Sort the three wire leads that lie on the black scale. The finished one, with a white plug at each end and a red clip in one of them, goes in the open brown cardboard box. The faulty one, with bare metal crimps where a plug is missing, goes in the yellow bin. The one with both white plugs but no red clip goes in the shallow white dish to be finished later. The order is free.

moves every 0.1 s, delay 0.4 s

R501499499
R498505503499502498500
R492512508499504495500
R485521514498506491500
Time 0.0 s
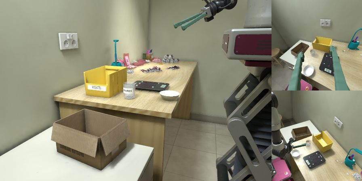C516 R556491504412546491485489598096e612379481

R481528519497509488500
R478533521496510486500
R478534521497511485500
R478535521497511485500
R478535520497511485500
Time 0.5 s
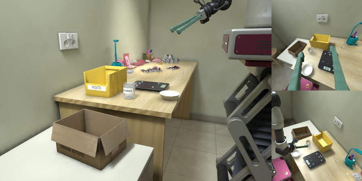C516 R551498509416554496491493599096e607380482

R478537521497512485500
R477539522497512485500
R476541522497511485500
R477542522497511484500
R478542521497511485500
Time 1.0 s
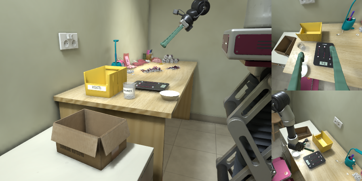C516 R538517520434575505509500600096e591385483

R479540519498511486500
R483534516499509488500
R488525512500507491500
R495514506500504495500
hold
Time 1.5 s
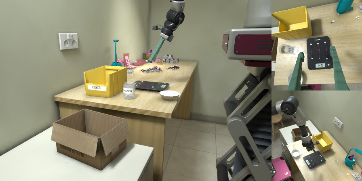C516 R525540532458590510528503596096e570400485

hold
hold
hold
R502500499
hold
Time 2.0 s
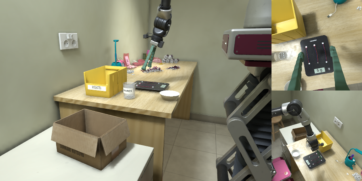C516 R519549536470595511536500593096e555412482

R504500498
hold
hold
R501501499500501500470
R495510499
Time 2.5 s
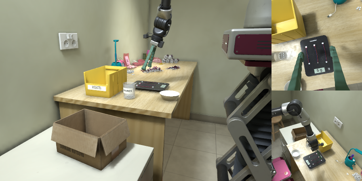C516 R519549536470595512536500593096e555412482

R488522499500500499460
R482533499499500499460
R481537499499500499472
R488533498
R495524498501500500500
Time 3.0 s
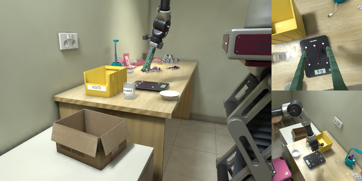C516 R518553536470595512537500593056e555413482

R501512499501500500500
hold
R502499498
hold
hold
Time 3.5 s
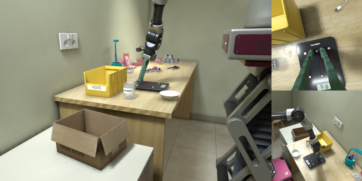C516 R510569536472596510536500593023e547431483

hold
R502500499
R502503499
R502504499
R502504499
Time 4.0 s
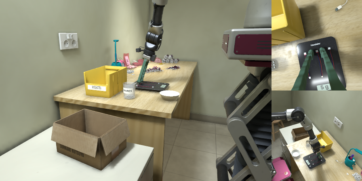C516 R510569536472596511536500593023e547431483

R502504499
R502504499
R503504499
R503499498
hold
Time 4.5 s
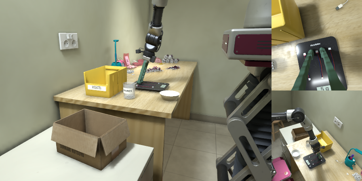C516 R510571536472596511536500593023e547433483

hold
hold
hold
hold
R502500499
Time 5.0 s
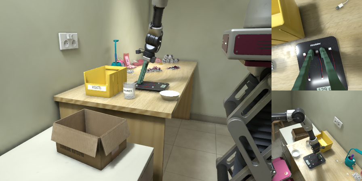C516 R510572536472596511536500593023e547433483

R502500499500500501477
hold
hold
hold
hold
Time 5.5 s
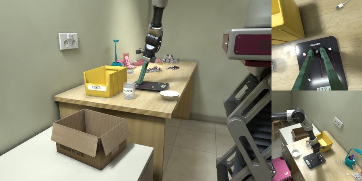C516 R510572536472596511536500593023e547433483

R503495499
R503490499
R502483499
R502479499
R503481499
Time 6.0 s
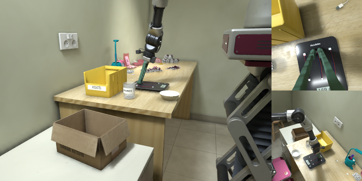C516 R510572536472595510536500593007e547433484

R503485499
R502492499
hold
hold
hold
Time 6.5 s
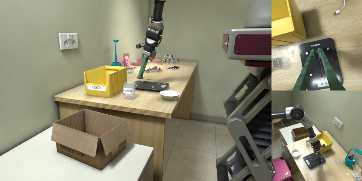C516 R510563536472595511536500593007e547426482

R498488496501497500500
R492476492503493500500
R485465488504489500500
R481460486504486500500
R475458484504484499500
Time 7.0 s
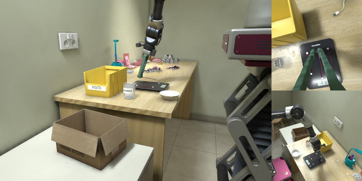C516 R510561536472595510536500593007e547425481

R471461481505484499500
R466467478505485500500
R463473476504485500500
R460482474504484500500
R459489474505484500500
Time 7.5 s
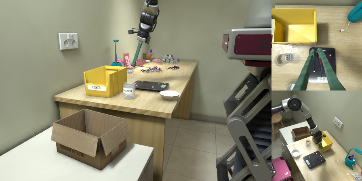C516 R498541529470595511512492599007e545411471

R465495477503484499500
R473499482501483499500
R479503485500483498500
R481504487499483498500
R483506487499483498500
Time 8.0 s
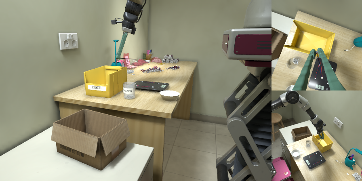C516 R477531516468594510482484597007e538405458

R484508487499483498500
R485512488499483497500
R486516489499485498500
R486528488499491499500
R486539489
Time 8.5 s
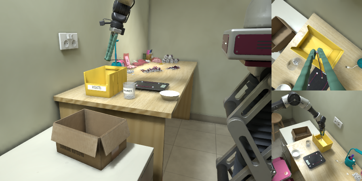C516 R465534508471596499451486586007e533413455

R490545492
R496547496
R501547499
R503543499
R503534499
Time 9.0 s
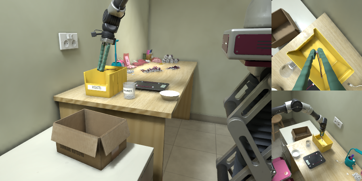C516 R456549502476597492436491576007e527431457

R503522499501500501516
R504510499
hold
hold
hold
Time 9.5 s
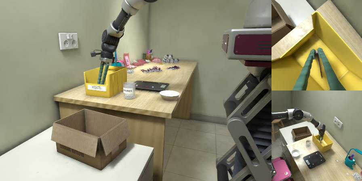C516 R454572502476597492436490576007e526452459

hold
hold
hold
R504497500
hold
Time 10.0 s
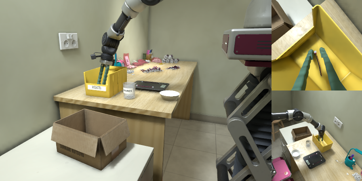C516 R455574502476597493436490576023e527455459

R504497500
hold
hold
R508487503500504501500
R512474506500507502500
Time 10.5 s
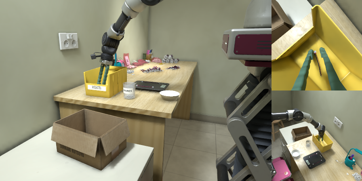C516 R455574502476597493436490576023e527455459

R516461511501510503500
R520456514501513502500e500474497
R521455515500514502500
R523455516500514502500
R527457520501514502500
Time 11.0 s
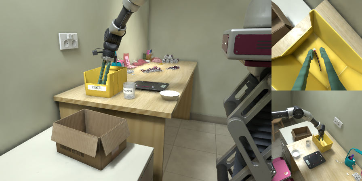C516 R457567504474596495442488580023e527448460

R530459522501514502500
R533466523500514502500
R537474527500514502500
R541488530499514502500
R543501531499515502500
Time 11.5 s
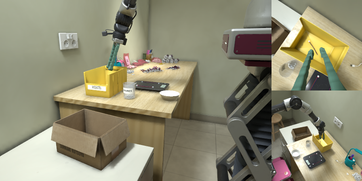C516 R469543513469595504465484592023e532421459

R542512529497515501500
R540519527496515500500
R537526526495515500500
R534530523495514501500
R532534520495514501500
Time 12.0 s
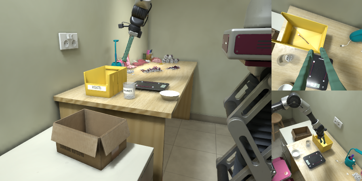C516 R491537531468594512494485599023e544409469

R528537518496515500500
R524538515496514500500
R521537512496513501500
R517529510497510501500
R512520506498507501500
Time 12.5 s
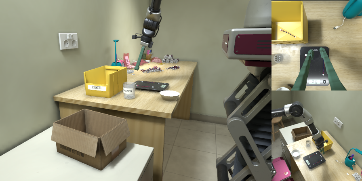C516 R507552542471595511519494598023e548420479

R507510502500504500500
hold
hold
hold
hold
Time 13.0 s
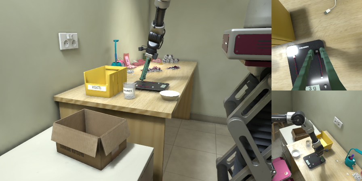C516 R515569549473596510537501593023e551436487

hold
R502500499
R502502499
R502504499
R502504499
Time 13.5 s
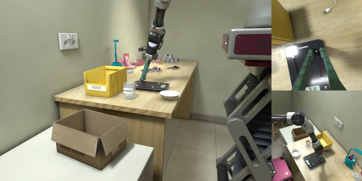C516 R515569548473596511537500593023e550436487

R502503499
R502503499
R502504499
R502504499
R502499499
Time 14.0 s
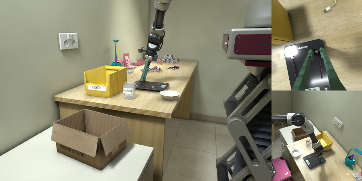C516 R514571548474596511537500593023e550438487

hold
hold
hold
hold
hold
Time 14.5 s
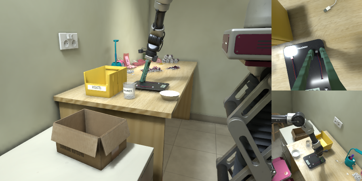C516 R514572548473596511537500593023e550439487

hold
R502500499500500501477
hold
hold
hold
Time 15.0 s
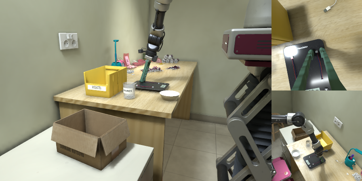C516 R514572548474596511537500593023e550439487

R503499499
R503495499
R503489499
R502483499
R502480499
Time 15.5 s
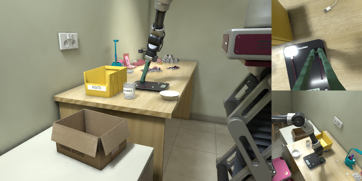C516 R514572548473596511537500593007e551439487

R502481499
R502484499
R502491499
hold
hold
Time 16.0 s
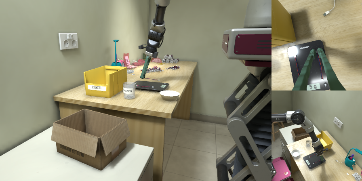C516 R514565549473596511537500593007e551434486

hold
hold
R503499499
hold
hold
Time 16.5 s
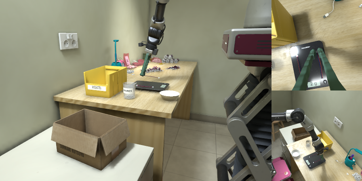C516 R514562548473596511537500593007e550430485

hold
R506496488501501500500
R511492476502501499500
R516488466504501498500
R518489460503502498500
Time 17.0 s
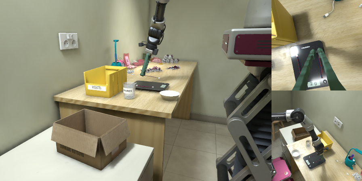C516 R514562548473596511537500593007e551430486

R516492465502502498500
R514496474501501499500
R511498478501500499500e497500498
R513500475500500499500e492501495
R513499474501500499500e471503479
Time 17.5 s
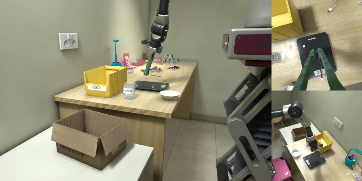C516 R520557533476596517539494592007e555416484

R511497469503500500500e444504454
R512494460505501498500e442503444
R517492456
R521494453498500499500
R521500450495499500500
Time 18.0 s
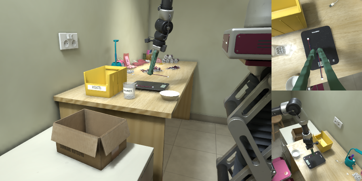C516 R525554524477596519540492591007e557409482

R519506449493498500500
R518512452493498500500
R517518456493499501500
R514520463494499501500
R510517473496499500500
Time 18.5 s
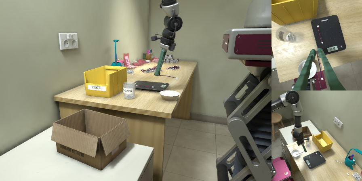C516 R533551500479596519539490591007e538406458

R507511484497499500500
R504505493
hold
hold
hold
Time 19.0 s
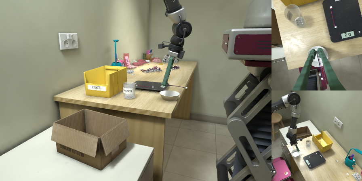C516 R540560481478597510537499593007e532414454

hold
R502508499498500497500
R503517499497500493500
R503523500496500490500
R504524499495500489500
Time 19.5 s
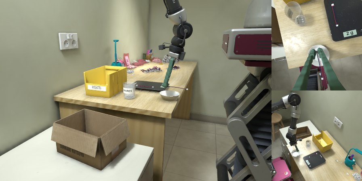C516 R540561481478597509537500593007e531415455

R504521498496500490500
R504515498497500493510
R503508497499500497507
hold
hold
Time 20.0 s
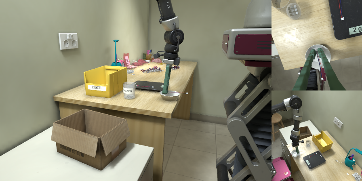C516 R541571481492600503537500593007e532420459

hold
hold
hold
hold
R503501496
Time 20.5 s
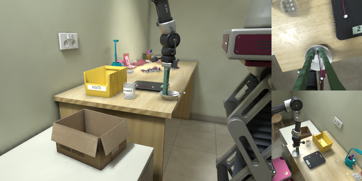C516 R541574481497600501537500593014e533422462

hold
hold
R503501497
hold
R503499497
R504488496
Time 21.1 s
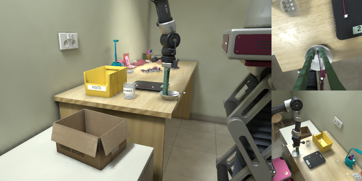C516 R541574481497600501537500593014e533422462

R504475498500500500503
R497468508502500502500
R486468521506500505506
R476477531509500508500
R469486539510500509503e497504498
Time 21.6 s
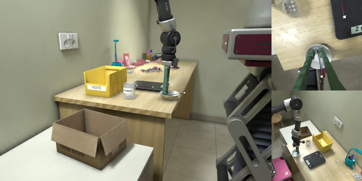C516 R541570480497600502537500593014e534420462

R468495541510500509500e496513504
R469500542508499509500e497519511
R471506537503499507500e510520530
R475511531497499504500e532518555
R483513524496499502500e542519561
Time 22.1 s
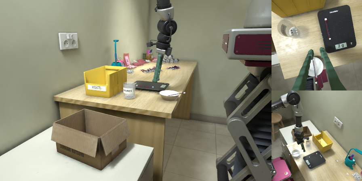C516 R528557497484598515538492592023e536409458

R490511516498499502500e547521558
R492510510498498502500e557527561
R491508510e563535560
R490504516500500503500e555539549
R491508514499500503500e541545536
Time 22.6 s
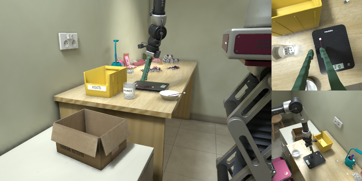C516 R514562515477596515537495593023e546414475

R491512510498499503500e526547525
R493512507e515542516
Re506528508
R501501499500500501500
R500499497
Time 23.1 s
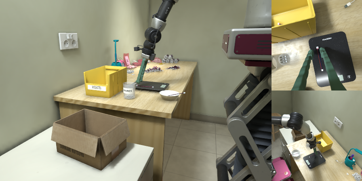C516 R508567523474596512536498593023e571426498

hold
R501501498
R500502498
R500504498
R501505498
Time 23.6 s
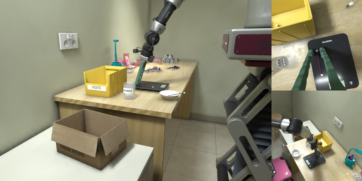C516 R506569524473596510536500593023e577433502

R501504498
R501503498
R502499498
R501499498
hold
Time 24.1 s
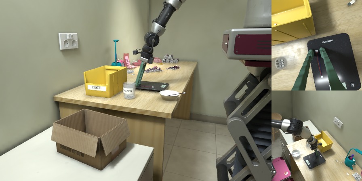C516 R506572524473596510536500593023e576435502

hold
hold
hold
hold
R501500498500500501477
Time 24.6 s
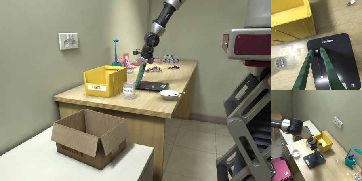C516 R506572524473596510536500593023e576435502

hold
hold
hold
R501499498
R501495498
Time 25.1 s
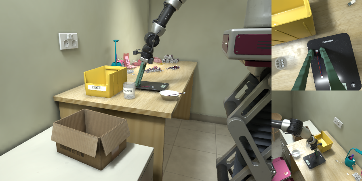C516 R506571524472596510536501593019e576435502

R501490499501500500500
R501483499
R501479499
R502481499
R502485499
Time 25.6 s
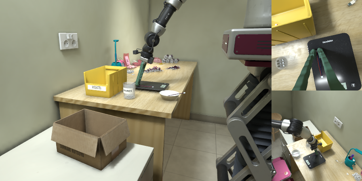C516 R506570524472596510536501593006e577435503

R501492498
hold
hold
hold
hold
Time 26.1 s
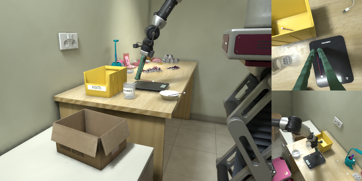C516 R506562524472595510536500593006e579428502

hold
R501498499
hold
hold
R501499499
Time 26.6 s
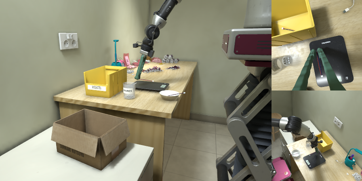C516 R506562524472596510536500593006e579427502

hold
hold
R496492490
R490484480501499500500
R484476470
R481473464501499500500
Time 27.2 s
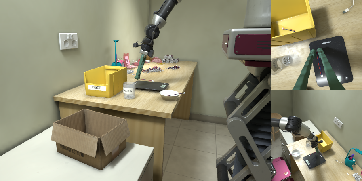C516 R506561524472596510536500593006e580427502

R479474460502499500500
R478476457
R477478455501499500500
R477482456501499500500
R477487455502499500500
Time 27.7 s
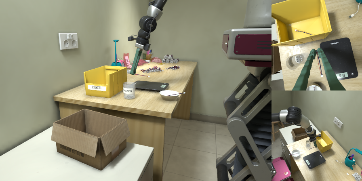C516 R498551511472595511535499594006e571416494

R476490453
R475494452e471511480
R475497452501499501500e471516482
R477504455e471522484
R476510455499500502500
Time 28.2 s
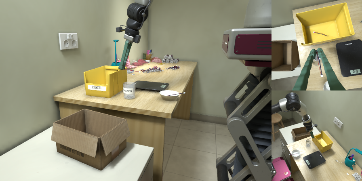C516 R484541487472595512533498594006e556403477

R477518456
R480524458498500501500
R483531462498500501500
R484536466
R487539472499500502500
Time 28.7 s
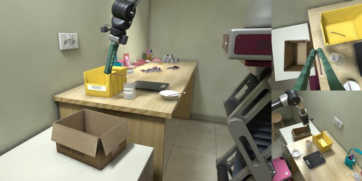C516 R470542463471595512533498595006e542404462

R489541475498500502500
R491543478e483557496
R493545480499500502500
R495545482498500502500
R496546483
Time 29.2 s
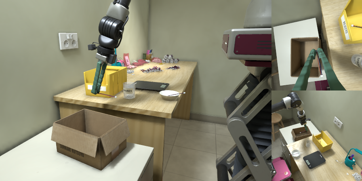C516 R460561445471595509533501594006e528420452

R496546485499500501500
R497546485498500502500
R497544485
R497541487499500502500
R499532490499500502500
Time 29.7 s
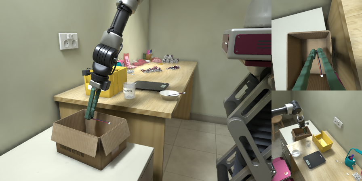C516 R454587435470595506533505594006e521444447

R501521493499500502517
R503509496
hold
hold
hold
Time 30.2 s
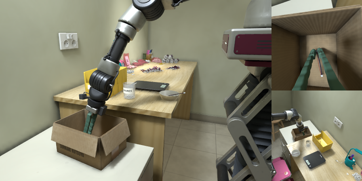C516 R451609429469595503533508594006e520469441

hold
R505487498
R505475498
R504463498
R505456498501500500500
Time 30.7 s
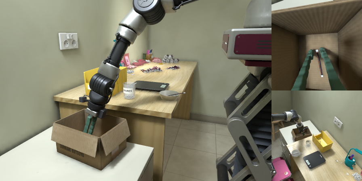C516 R451611428469595502533509594023e521473440

R505451498
R505451498
R505451498
R506452498500501500512
R510453497
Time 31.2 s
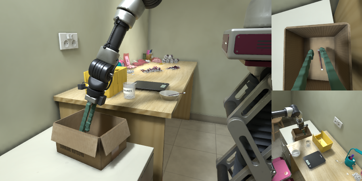C516 R450594428468595503531508595023e519458441

R515453497501500500540
R522460497501500500540
R526467496501500500540
R524477497501500500522
R519485498
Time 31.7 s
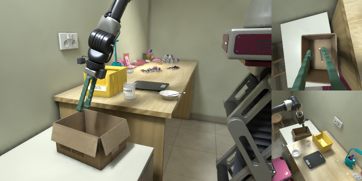C516 R452569428468595503532508594040e521434445

R512493499
hold
hold
hold
hold
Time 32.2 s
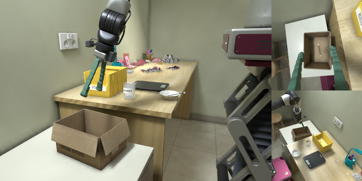C516 R461554427467594504532507595096e527416446

R505500499500500500500
hold
hold
hold
hold
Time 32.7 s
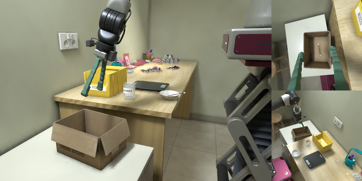C516 R462554427468595504532507595096e527416446

hold
hold
hold
hold
hold
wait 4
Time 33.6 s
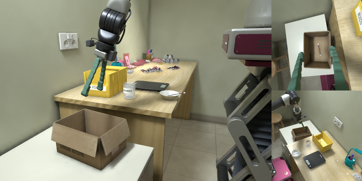C516 R462554427468595503532507595096e527416446

done
